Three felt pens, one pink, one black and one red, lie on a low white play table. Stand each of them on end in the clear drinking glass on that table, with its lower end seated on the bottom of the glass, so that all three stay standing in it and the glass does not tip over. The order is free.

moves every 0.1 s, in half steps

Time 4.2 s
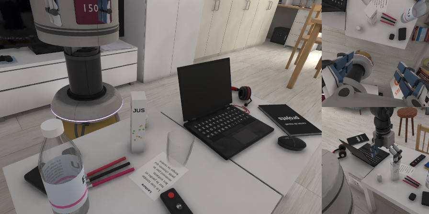C532 R448530393500600500426500433120e437390423

R500500500500500500460
R504508494500494500460
R511522485502486499460
R521540472501476497460
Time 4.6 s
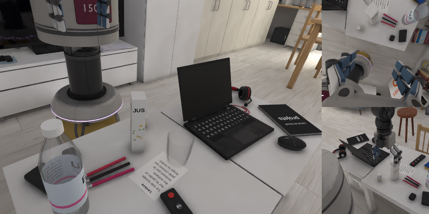C532 R449532392500600501430501429106e438391421

R527554461503468497460
R531564455502464495460
R532568452502460495460
R532570452501460493460
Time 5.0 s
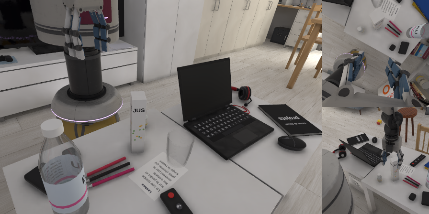C532 R455545383503600503450504414069e442403412

R532570452500458494462
R531570455500460494500
R532568456500460494500
R532568456499460492500
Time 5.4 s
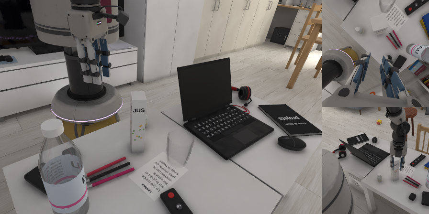C532 R461559374506600505475506403036e445418403

R530568459499460492500
R529570460498460490500
R529570462500460489500
R528570462500460489500
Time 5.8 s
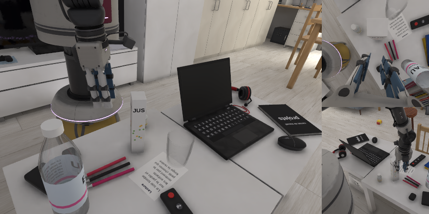C532 R467573366510599508503507400036e447434398

R526568465498460490500
R526566469497460488500
R525566472497460488500
R522566475497460488500
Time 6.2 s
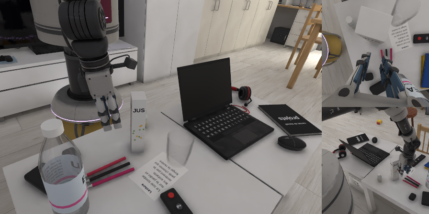C532 R472586360515598511531505405036e448451395

R521566478495462487500
R518564481495462487500
R517562484495464487500
R515552489495468489500
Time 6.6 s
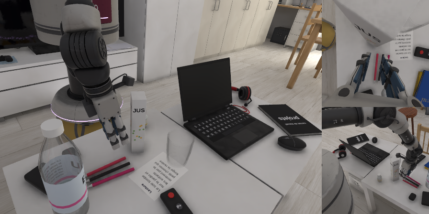C532 R476598357520597513554500416036e447468395

R510542494496474491500
R507526497498484494500
hold
hold
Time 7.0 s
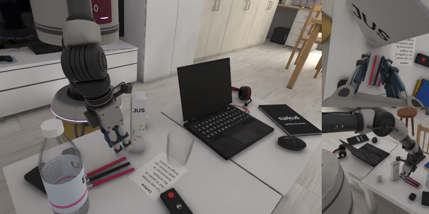C532 R477603356522597514562497422036e446477397

hold
hold
R503518501499500498480
R508536503
R511548506500500500500
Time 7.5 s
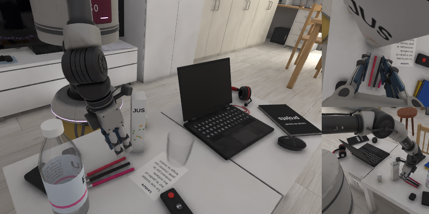C532 R478606357523596513562496422033e446481398

R510544504
R505536502
R503528501
R502520499
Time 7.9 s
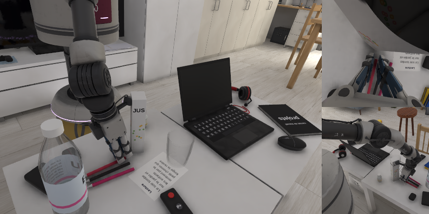C532 R479613357522597514562497422016e446492402

R500516500
R500510500
hold
hold
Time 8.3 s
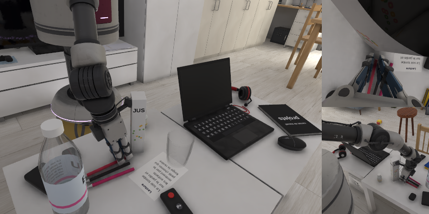C532 R479614357522597514562497421016e445494403

R500510500499500498492
hold
hold
hold
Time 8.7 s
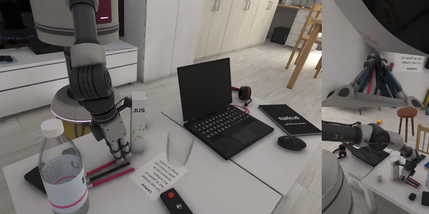C532 R479614357522597514562497421009e445494403

hold
hold
R501488497499500498497
R504468494497504499500
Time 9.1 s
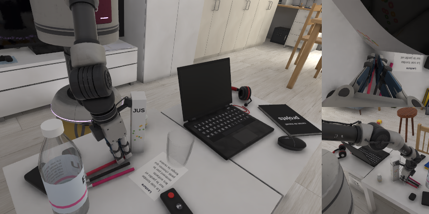C532 R479613357522597514562497421009e445493402

R511452485496518502500
R517452473494530502500
R526454463493538503500
R530454459491540504500
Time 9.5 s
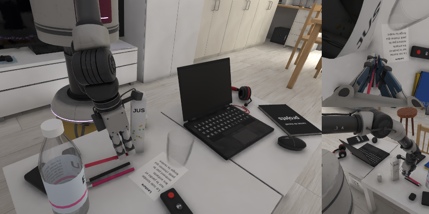C532 R483604352522597505545494411009e448480399

R536450461488540503500
R541452463487540499500
R546454470486540497500
R550456475485538495500
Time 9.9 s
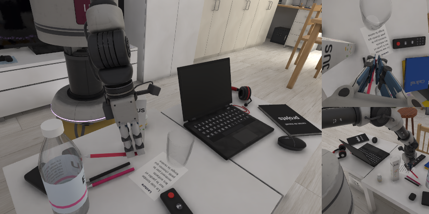C532 R491595345522597490519486403009e454470399

R554456479484538494500
R554456484484538492500
R554458490483538490500
R555458496481536486500
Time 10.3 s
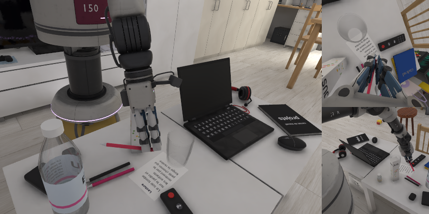C532 R502586342523593473492474404009e461461401

R556460500482534484500
R553460502481534482500
R550462505483532479500
R549464508482530477500
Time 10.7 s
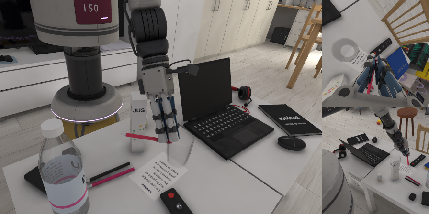C532 R512579343527586456467465412009e469454406

R550464510482526473500
R547464513482526473500
R541466515483524470500
R539466514482524468500
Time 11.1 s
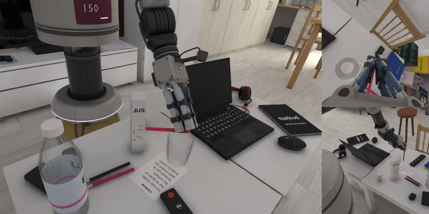C532 R521571345533574441446464424009e475451411

R534472514482520468500
R530472515482518468500
R526474515483516466500
R523474514483516464500
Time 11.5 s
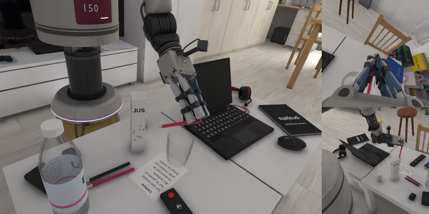C532 R526566348540558429430470436009e479452415

R519478514483514464500
R514480512483512464500
R506484510483510464500
R504486509482508462500
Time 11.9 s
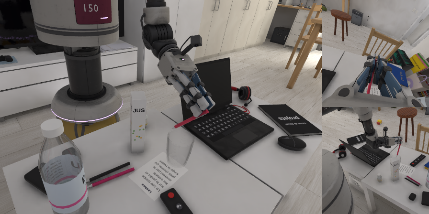C532 R529562351546538420419482445009e482457417

R500492506482508462500
R498494505483506466500
R495496504486504471500
R495498504491502478500
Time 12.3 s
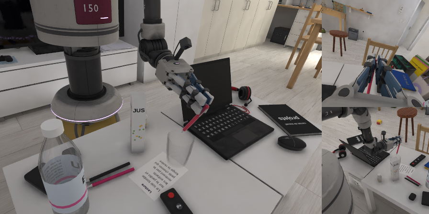C532 R528560352550519415414495449009e483467419

R498500501495502487500
hold
R500500500
hold
hold
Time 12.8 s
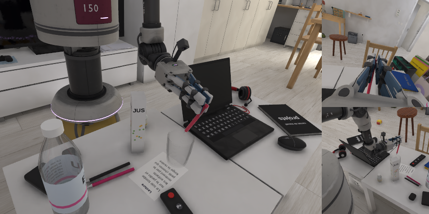C532 R528560352550516415414498450009e483470419

R497524503
R493550509
R489572515
R491574515
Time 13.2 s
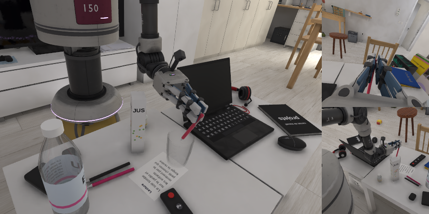C532 R527570354550516415414498450009e482478421

R489574515
R491570515
R491560515
R494550511
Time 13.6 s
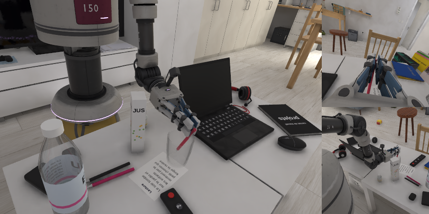C532 R525583356549516414414498450009e478492424

R495536509
R498524505
R499512503
hold
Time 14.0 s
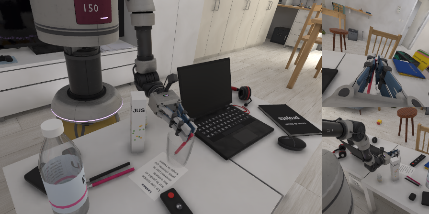C532 R525587357550516415414498450009e477498427

hold
hold
R500500500500500500513
hold
hold
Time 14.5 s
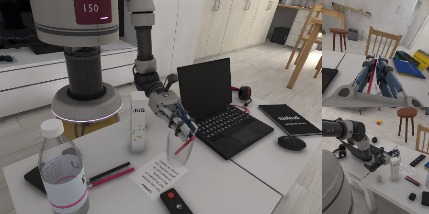C532 R525587357550516415414498450017e477498427

hold
hold
hold
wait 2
R496476506
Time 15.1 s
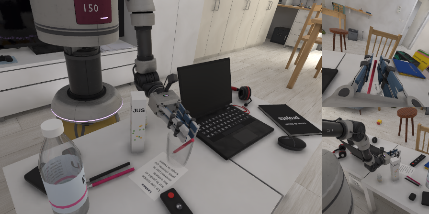C532 R525587357550516415414498450022e477498427

R494456511501500502515
R495448513503500512500
R494460511507498523500
R493470509509498531500
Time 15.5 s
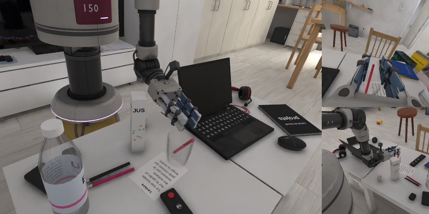C532 R523579360548523416415491449037e481485423

R490478506511496537500
R488482507513496540500
R486482502513494540500
R484482498513492540500
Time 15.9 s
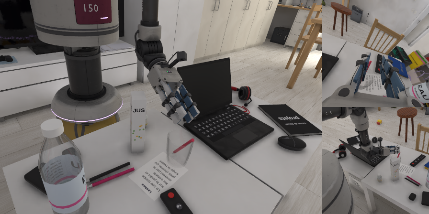C532 R521575361543542420421473444037e484469421

R482484493514492539500
R477484488514490539500
R475486482514488539500
R473490477516484537500
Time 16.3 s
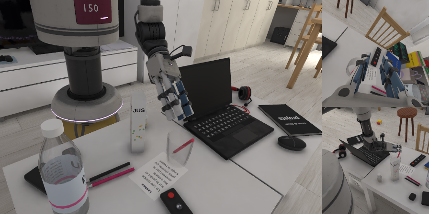C532 R516572358535560428435459436037e482455417

R474492474515484535500
R471494471515482535500
R470498469517480534500
R468502466518478532500
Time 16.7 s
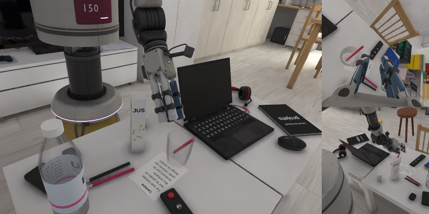C532 R511571352527574439455454424037e476447412

R465506467517476530500
R462510471516474528500
R460516471517472525500
R458524477518470523500
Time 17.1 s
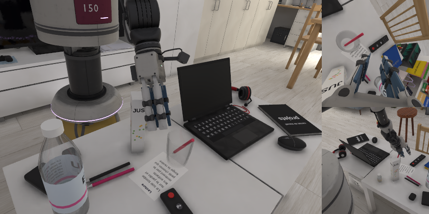C532 R503574346523585452478457412037e469445407

R457528479520468522500
R454532484521468519500
R456536488520466516500
R455542497521466513500
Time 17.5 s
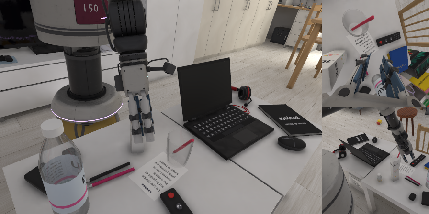C532 R494581344520593470504469405037e462450401

R459542500519464509500
R461546506520464507500
R464548513519462505500
R467550520519462503500
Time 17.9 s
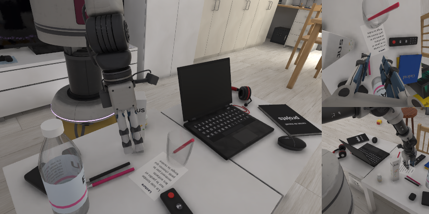C532 R487590345521597488529482406037e454460398

R471552523517462499500
R477552527516464497500
R481550527516466496500
R488538523513470495500
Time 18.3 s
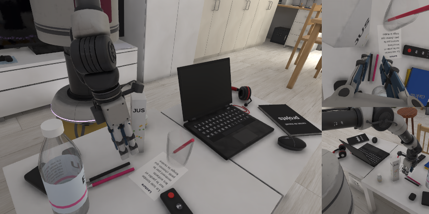C532 R483599350523597505551492414037e449473397

R492528516508478494500
R497516508503488497500
hold
hold
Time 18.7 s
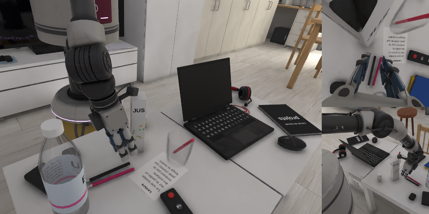C532 R482602352525596509557493418037e447479398

R500498500500500500500
hold
R502508499500500500479
R507526501
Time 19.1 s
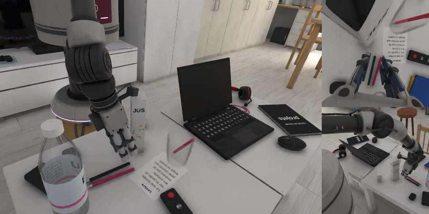C532 R482603352525596509557493418032e447480398

R509540505499500498500
R509546507
R507540501
R504532500
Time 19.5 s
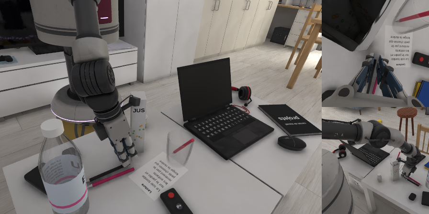C532 R484611353525596509557492418016e446491402

R502524499
R500518500
R500512500
hold
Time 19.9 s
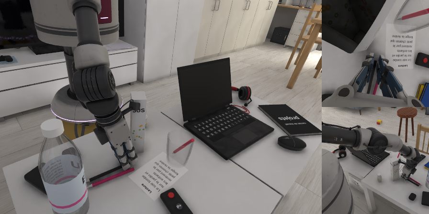C532 R484614353526596509557492418016e445499405

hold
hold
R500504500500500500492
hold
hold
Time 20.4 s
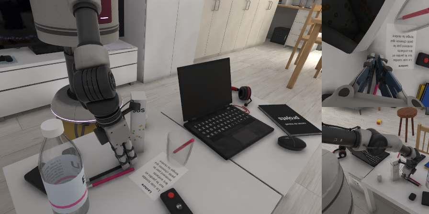C532 R484614353525596509557493418009e445500406

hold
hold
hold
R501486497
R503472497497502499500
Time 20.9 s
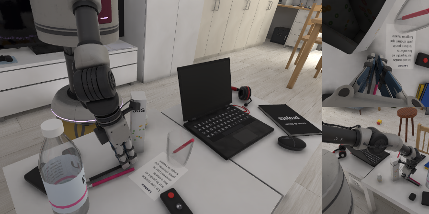C532 R484613352525596509557492418009e446498405

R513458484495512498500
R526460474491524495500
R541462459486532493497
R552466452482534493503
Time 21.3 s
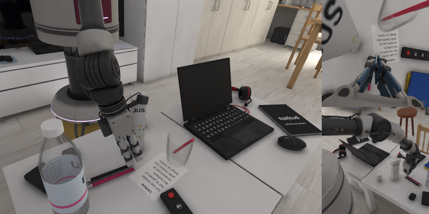C532 R490605347529596497543484411004e449485400

R561466448475534493503
R546476461481524495500
hold
hold
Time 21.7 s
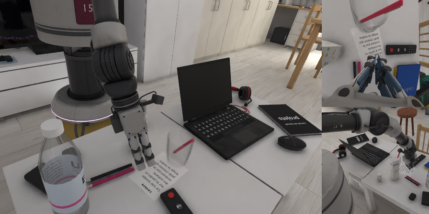C532 R497601341531594484530474408007e454480401

hold
R482500503502496506529
R460500508505492513500
R438500513506488519500
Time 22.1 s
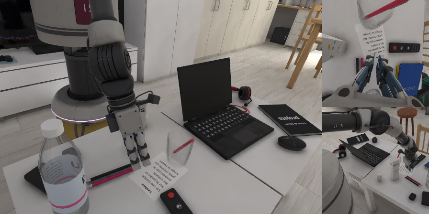C532 R492601341526596486534478409018e453479400

R430502519506484526500
R429506523507482527500
R438508524505482528500
R457510520504484524500
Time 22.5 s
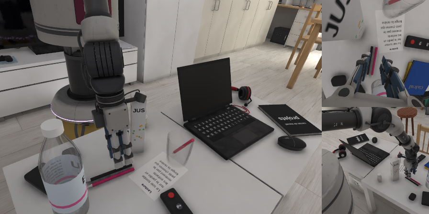C532 R479602345511599492548488413036e452476399

R476508515501488519500
R490506508
R497502503
hold
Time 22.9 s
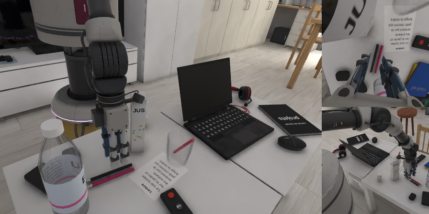C532 R477603347505600493552491415036e453476399

hold
hold
R500518500500500500480
R499536503
R497548503501500502500
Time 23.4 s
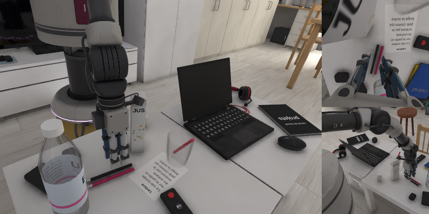C532 R477606347505600493552492415033e453480400

R498542501
R498526501
hold
R500502500
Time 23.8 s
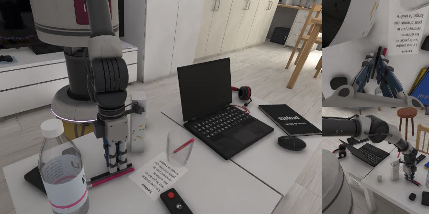C532 R477612347504600493552492415016e452487402

hold
hold
hold
R500504500
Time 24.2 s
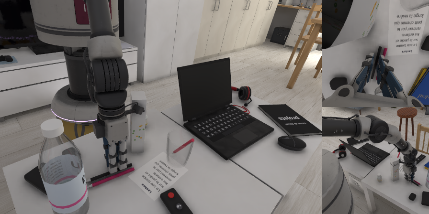C532 R477612347504600493552492415016e452488403

R499506498
R500508500
R500506500
R501508502
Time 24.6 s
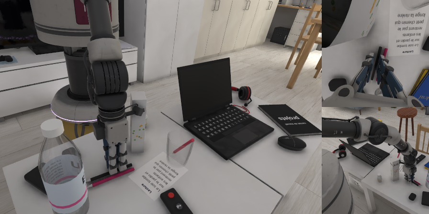C532 R477614347504600493552492415016e451490403

R500506500
R500506500
R500506500
R500508500
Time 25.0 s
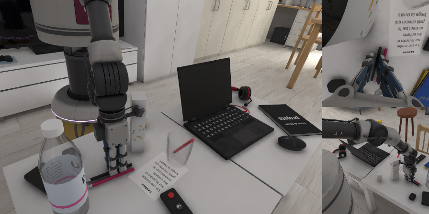C532 R477615347504600493552492415016e451491404

hold
R500506500
hold
hold
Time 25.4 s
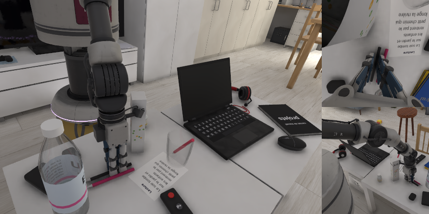C532 R477615347504600493552492415016e451493404

hold
hold
R494502507503494503500
R491500515506486504500
R483500527509476507500
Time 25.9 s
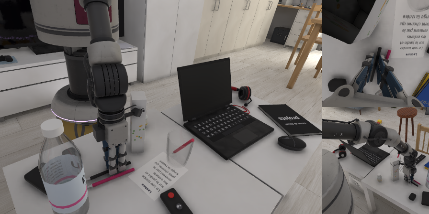C532 R476615349503600496557495418016e451493404

R480500535509470507500
R477502538507464506500
R475502543503462503500
R473500544500460500500
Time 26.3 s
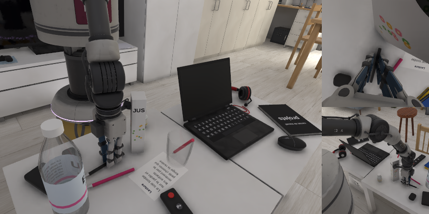C532 R471615357500600500575500434016e451487402

R474498546500462500500
R477500538500466500500
R482498529500474500500
R487494521501482502500
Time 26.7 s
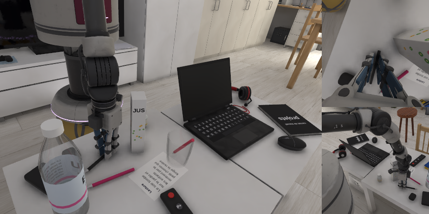C532 R467615364500600499587499451016e451479399

R492486512503488501520
R498478505504492500500
R500472500508496499500
R502464504514494496500
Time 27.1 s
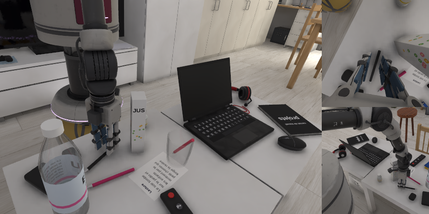C532 R466611365500600503590501456036e451474398

R500462511523492493500
R503460516528490490500
R507464521529490488500
R510474520525490487500
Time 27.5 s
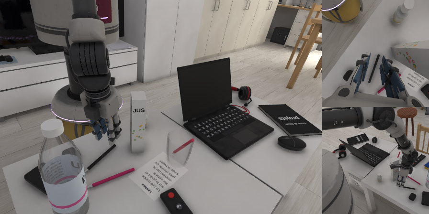C532 R467603368506598521593502462036e448471396

R513488514519492488500
R508498510510496492500
R503500503
hold
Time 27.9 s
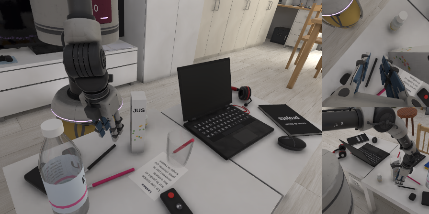C532 R468602370510596527594500465036e447473396

hold
hold
R504516498500508500480
R505534496500514500500
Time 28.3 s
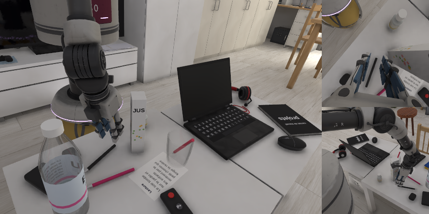C532 R469604369511596527592500462034e446474396

R507544495502518499500
R506542493500518500500
R505536496500514500500
R504528498
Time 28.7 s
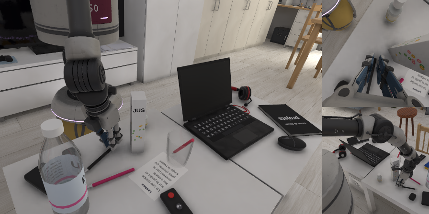C532 R470612368514596526588500453016e445484399

R502520499
R500516500
hold
R500504500
hold
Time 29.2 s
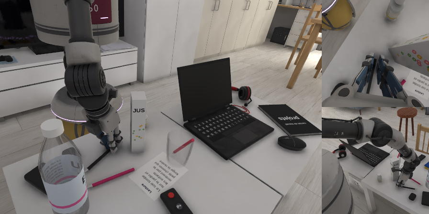C532 R470614369514596526588500453016e445488400

hold
R500504500500500500492
hold
hold
hold
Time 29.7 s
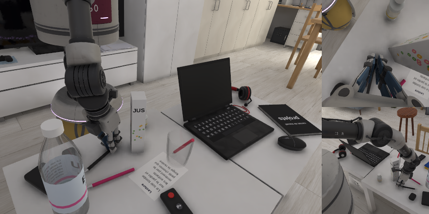C532 R470614368514596526588500452009e445488400

hold
R498502501500500500497
hold
hold
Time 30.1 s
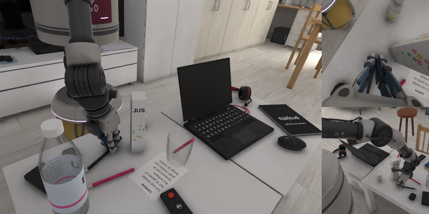C532 R470614368514596526588500452009e445488400

R500480500500502500500
R500458496498506501500
R504442483495518504500
R504444474493530505500
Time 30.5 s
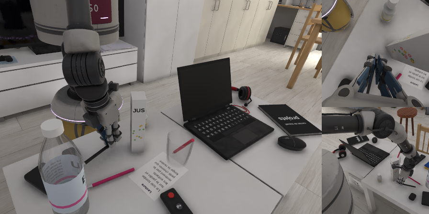C532 R470606367514596522584500446009e445479397

R509446466492536506500
R514444461490538506500
R520442459487540505500
R523442458486540504500
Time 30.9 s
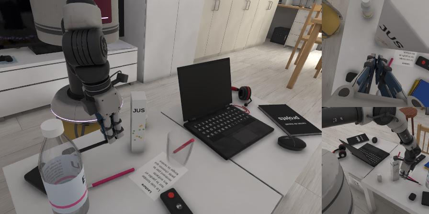C532 R473596359516598511567497426009e447466395

R526444459486538502500
R533444460485538500500
R539448464485538500500
R543450467484538498500
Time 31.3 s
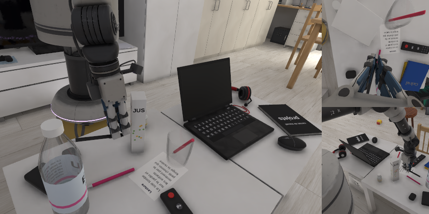C532 R480585351516599496545489411009e451455396

R547454474483538496500
R553456478482538493500
R558460482483536490500
R559462486482536488500
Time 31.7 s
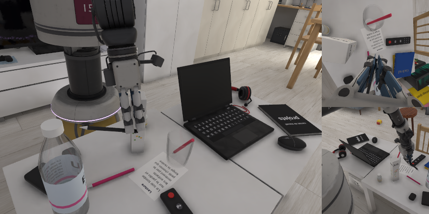C532 R490576347519596480521476405009e457447399

R560466492483534485500
R561468496482534484500
R560472499481534482500
R562474502481532480500
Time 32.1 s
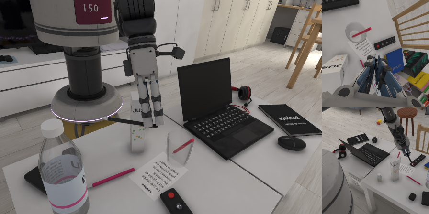C532 R502570346522590463495464407009e464442404

R563476506482530477500
R562478509484528472500
R560478507484526472500
R556480509483524470500
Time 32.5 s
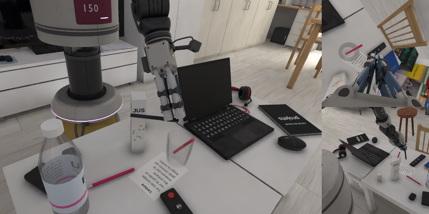C532 R514566348529581449471456415009e471441409

R553482512484524468500
R549486514486522467500
R545488514485518465500
R540490512485516465500
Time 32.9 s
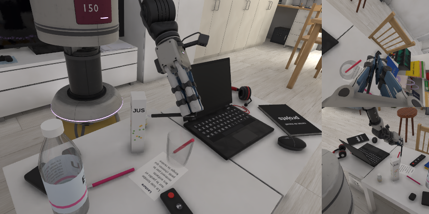C532 R523563351538567436449458425009e477443414

R536490513486514462500
R531490513486512462500
R527494513486510462500
R524494510486508462500
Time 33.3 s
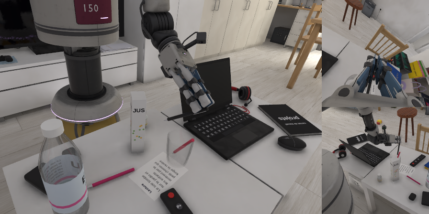C532 R529561353548550427434466433009e481450416

R519496509487508460500
R515498509487506460500
R508500510487504460500
R505498507487504460500
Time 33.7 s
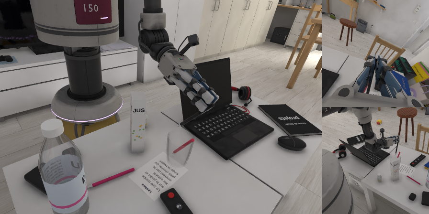C532 R532561355555529422424481438009e482460418

R500500506488502462500
R500500504487500464500
R497500503489500470500
R496500502492500475500
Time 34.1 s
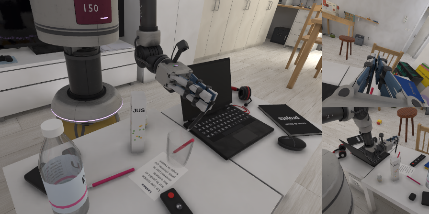C532 R532560356560510420420494440009e481472418

R496500502
R498502501498500494500
hold
R500500500
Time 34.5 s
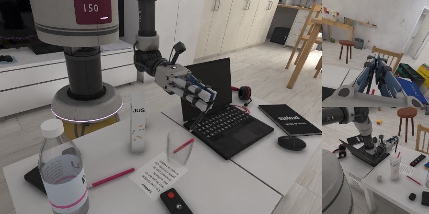C532 R532561356560506420420497440009e481476419

hold
R496512502
R494536507
R489560511
R488572514
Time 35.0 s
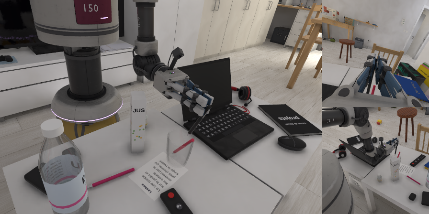C532 R531566357560506420420497440009e479482420

R488574514
R488574514
R488566514
R490556513
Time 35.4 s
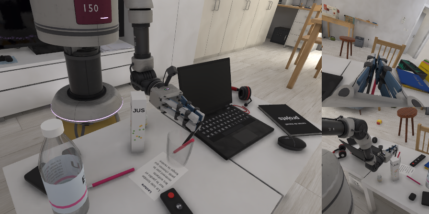C532 R528581359560506420420497440009e475497424

R493542509
R494530507
R497518503
hold
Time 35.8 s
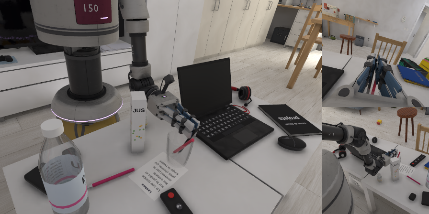C532 R527587360560506420420497440009e472504427

hold
hold
R500500500500500500513
R500500500
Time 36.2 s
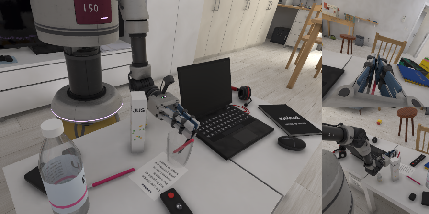C532 R527587361560506420420497440010e472504427

hold
hold
hold
hold
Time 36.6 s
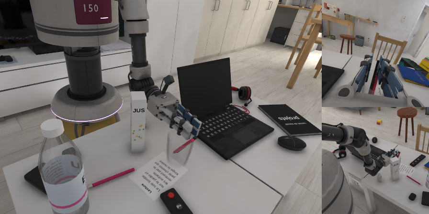C532 R527587361560506420420497440022e472504427

R496480506
R493460509501500502515
R494452511504500509500
R495462509509500520500
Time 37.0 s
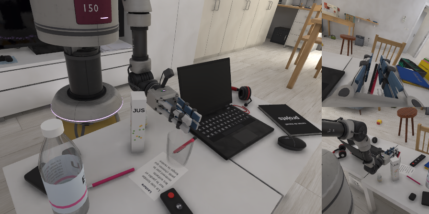C532 R526582362560509420420495440028e476496424

R496474506512500529500
R497480503515498535500
R495484504516498537500
R495484504516496537500
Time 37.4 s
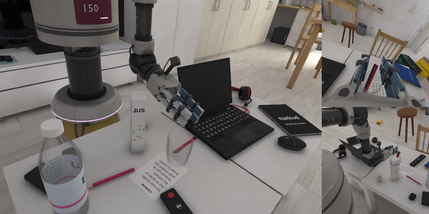C532 R525577363556528423423484438037e481478420

R493484503516496537500
R489484500517494536500
R486484497517494536500
R484486494517492536500
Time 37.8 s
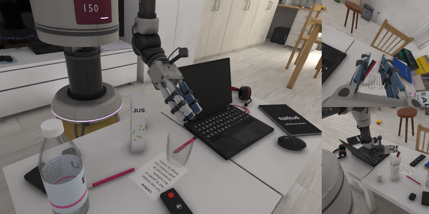C532 R523574364549550429431473433037e482461418

R482488488516490537500
R480490483516486537500
R475492478517484534500
R474494474516484532500
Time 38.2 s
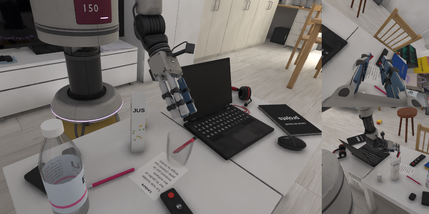C532 R519572361541568439445465424037e479449415

R470498469516482532500
R469502467516480532500
R463506464515478531500
R459510465514478529500
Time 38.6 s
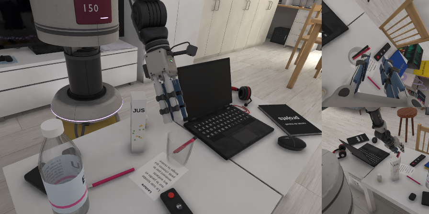C532 R513572354532582452464463414037e473444410

R455516465514476529500
R453520466513474527500
R447526468513472525500
R444532469512470523500
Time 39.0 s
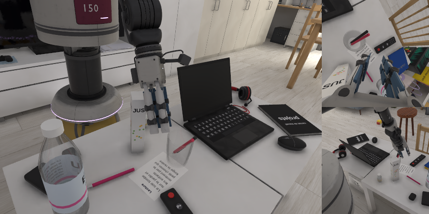C532 R504576347523591464486467407037e466447405

R441538473511468521500
R439544478510466520500
R438548483510464518500
R441552488508464518500
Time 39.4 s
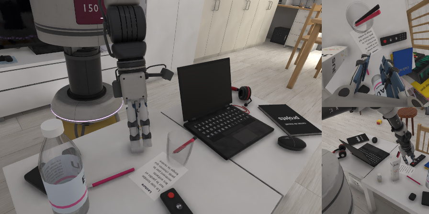C532 R492584343517596476512474404037e459456400

R446558495507464517500
R450560499506464515500
R458560503504464514500
R467554505503466512500
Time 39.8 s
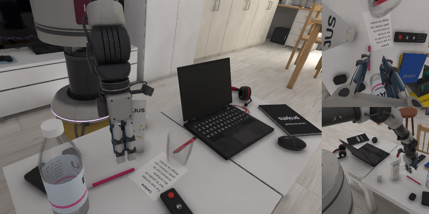C532 R482596342512598484538481410037e454468398

R477544507502472510500
R485534506501480508500
R493520505500490504500
hold
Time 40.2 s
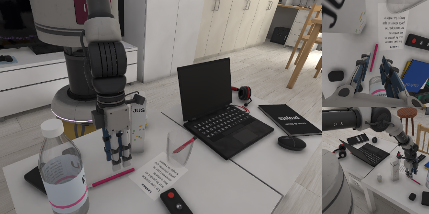C532 R479603343508599487552484416037e453476399

R500500500500500500500
hold
hold
R501518497500500500479
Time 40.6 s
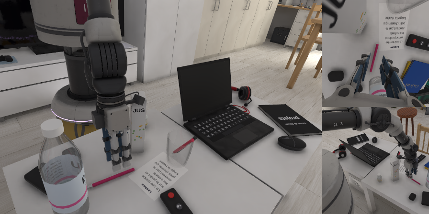C532 R479603343508599487552484416037e453476399

R502534495
R504546494
R504542494
R503536497
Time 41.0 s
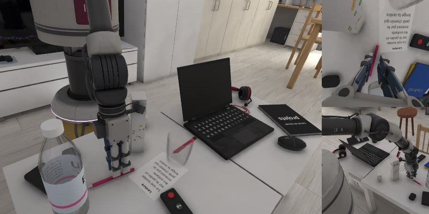C532 R479610342508599487552485416017e451487402

R501528497
R501518497
R500514500
R500508500
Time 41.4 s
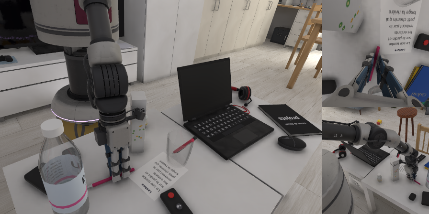C532 R480615342508599487552484416016e450495405

hold
hold
R496502506503500501500
R491500515505496502500
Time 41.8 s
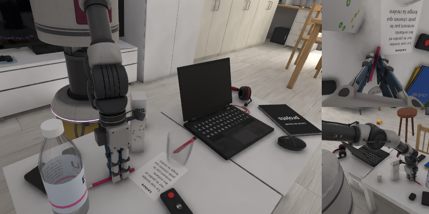C532 R479615343508599488552485416016e450496406

R487500521507490506500
R484500524507484506500
R481502532510478509500
R476504541513472510500
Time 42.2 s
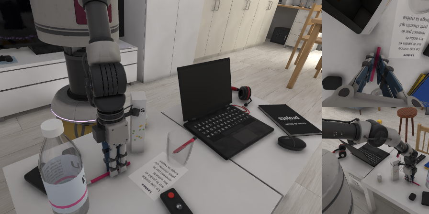C532 R476615348504600494563493422016e450492404

R474502546513466510500
R471502549510462509500
R467500551504462505500
R469500550501464502500
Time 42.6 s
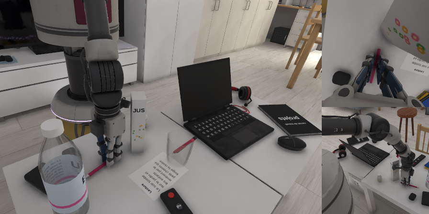C532 R470615357500600499580499440016e451485401

R472500547501468502500
R479498537501474502500
R484494524500482500500
R491488515502488499521
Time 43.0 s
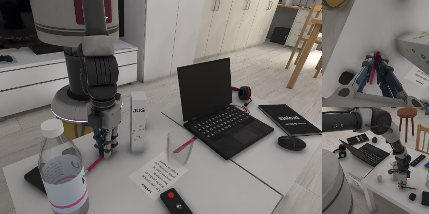C532 R466615364500600499589500454016e451478399

R496480506504494500500
R501472502506496500500
R502464504514494496500
R500460515524492494500
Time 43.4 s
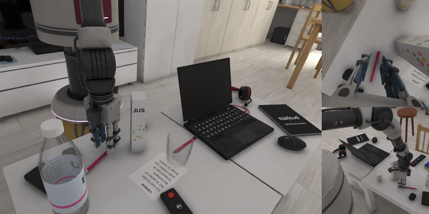C532 R466609365501600506591501458037e451473398

R504458520528490490500
R506462526529490488500
R510476524527490487500
R514488518519492488500
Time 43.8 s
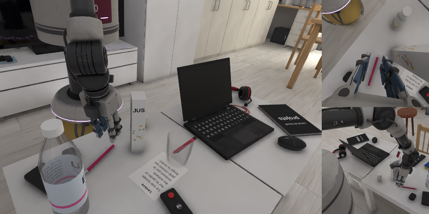C532 R467603370508597524594501465037e448471396

R511498511511496491500
hold
R500500500502500499500
hold
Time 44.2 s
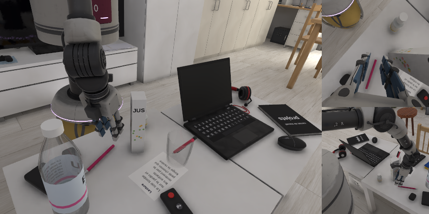C532 R468602371510596528594500466037e447473396

hold
R501518497500506500479
R504536494500512500500
R506546493500514500500
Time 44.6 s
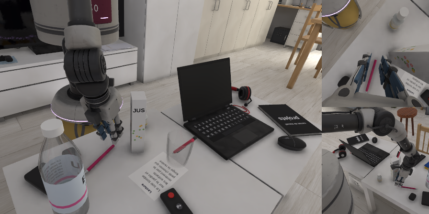C532 R469607370511596527592500461027e446477397

R506542493498514501500
R505534496
R501526497
R501520497
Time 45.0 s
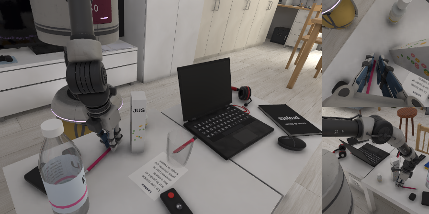C532 R470613369512596526590500457016e445486399

R499516498
hold
R500504500
hold
hold
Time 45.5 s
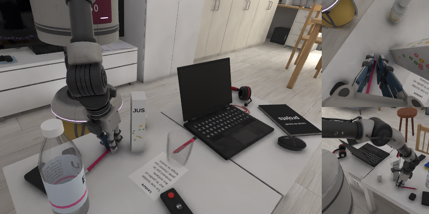C532 R470614369512596526590500457016e445488400

R500504500500500500492
hold
hold
hold
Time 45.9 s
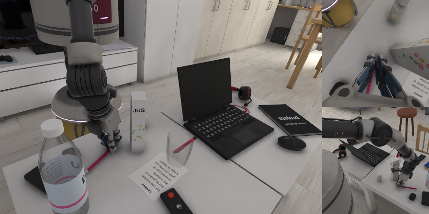C532 R470614369512596526590500457009e445488400

hold
hold
R500482500500502500500
R499462498500506500500
R502450488494516502500
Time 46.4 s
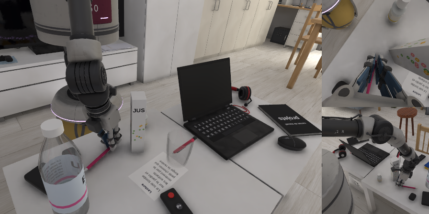C532 R470611369513596526590500455009e445483398

R502458484492528506500
R507462480490536506500
R506460478490538506500
R506458474487538505500
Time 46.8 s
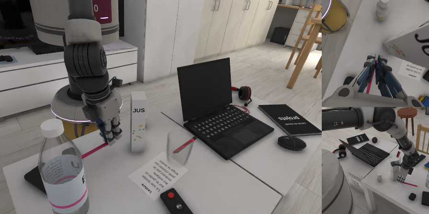C532 R470603365514598516578499437009e447471396

R508458473486538504500
R512458471486538504500
R514456470486536502500
R515454470484536503500
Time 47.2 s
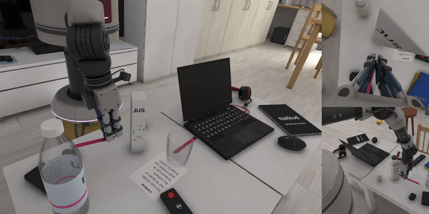C532 R472595359514599503559494420009e449460395

R517456469483538501500
R520456470484538498500
R524456468483536496500
R527456471484536494500
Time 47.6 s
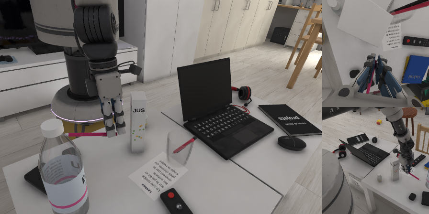C532 R476586354514598488537484409009e452450397

R531458472484536492500
R534460473483536490500
R539462475483534490500
R542464476484534487500
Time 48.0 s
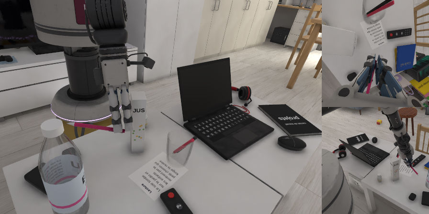C532 R483578348516595473513471405009e456444399

R546466481485534485500
R551466481483534481500
R556468483483532479500
R557472485484530477500
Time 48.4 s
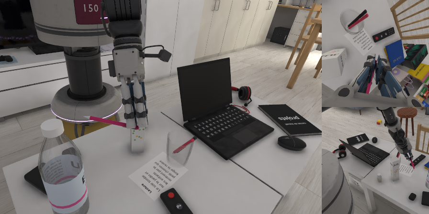C532 R492571345519589459488461409009e462441403

R558472484485530476500
R556474489485528476500
R557474491485526474500
R555476496486524471500
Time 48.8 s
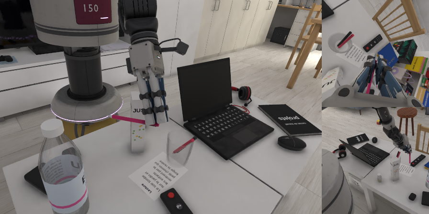C532 R504566342524581446464456418009e467440407

R554478499485524469500
R551480502485524469500
R550482505483522470500
R545484505483522470500
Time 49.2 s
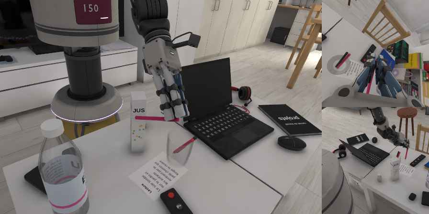C532 R514562342530569434442458430009e473442411

R540486507482520468500
R537486510482518467500
R531490513482516468500
R525492513482516468500
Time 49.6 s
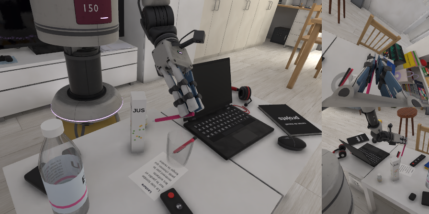C532 R521559344534554423426465443009e479448415

R521494513482514467500
R513496514481514465500
R509498516481512465500
R504500514482508467500
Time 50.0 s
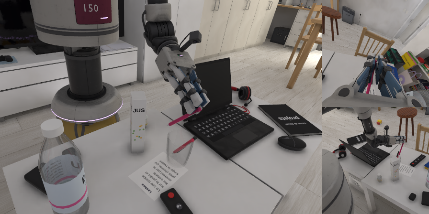C532 R524558347537535414414478454009e483457418

R499504513481506465500
R492506512482506467500
R490508513482504468500
R489506509485502474500
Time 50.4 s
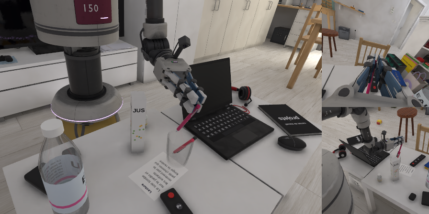C532 R523559349539516409409493460009e484469420

R488506507487500479500
R493502503493500488500
hold
hold
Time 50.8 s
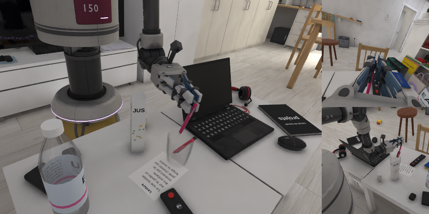C532 R522559350540507409408500460009e483475421

hold
R498524505
R495550509
R493572514
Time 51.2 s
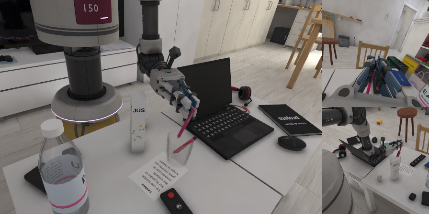C532 R521566351540507408408499460009e482479422

R495574513
R495574515
R495570515500500500500
R495560513
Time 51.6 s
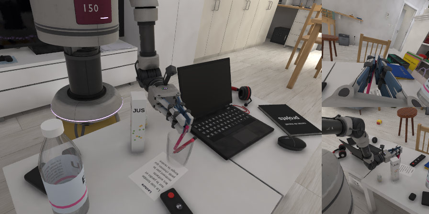C532 R520580354540506408408499460009e479495426

R494550511
R496536506
R498526505
hold
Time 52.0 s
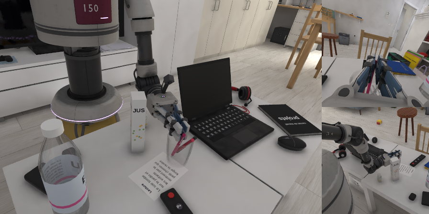C532 R520586355540506408408499460009e475503430

hold
hold
R500500500500500500513
hold
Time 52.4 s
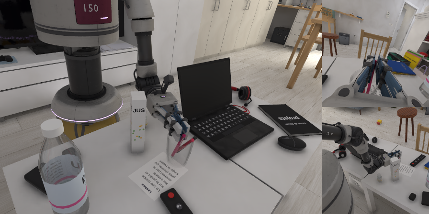C532 R520586355540506408408499460013e475504430

hold
hold
hold
hold
R498480505
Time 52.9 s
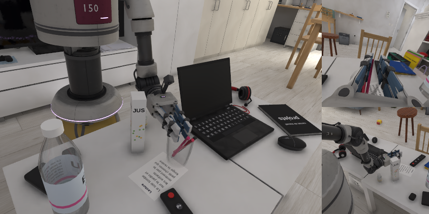C532 R520586355540507408408499460022e475504430

R497458512500500500540
R500428515499502498540
R502412514499502498540
R503398507499502498540
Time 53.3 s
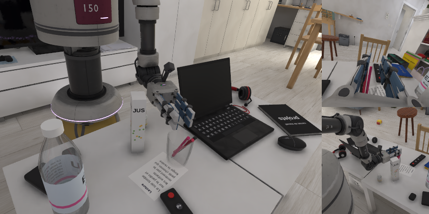C532 R519575358539506408408500461037e482490427

R500398500500500500540
R498412494498500501534
R495434493
R497464497500500500500
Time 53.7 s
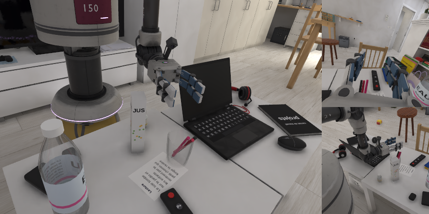C532 R519558358539507408408499461073e486473423

hold
hold
hold
hold
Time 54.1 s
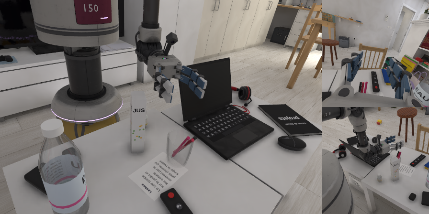C532 R519556358539507408408500461080e486470423

hold
hold
hold
hold
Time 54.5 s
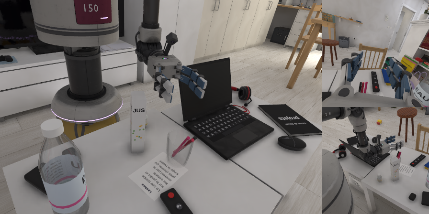C532 R519556358539507408408500461080e486470423

hold
hold
hold
hold
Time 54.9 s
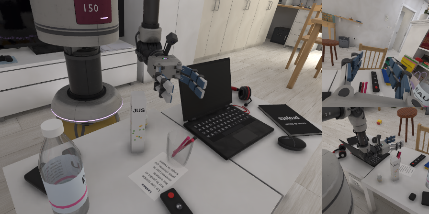C532 R519556358539507408408500461080e486470423

done
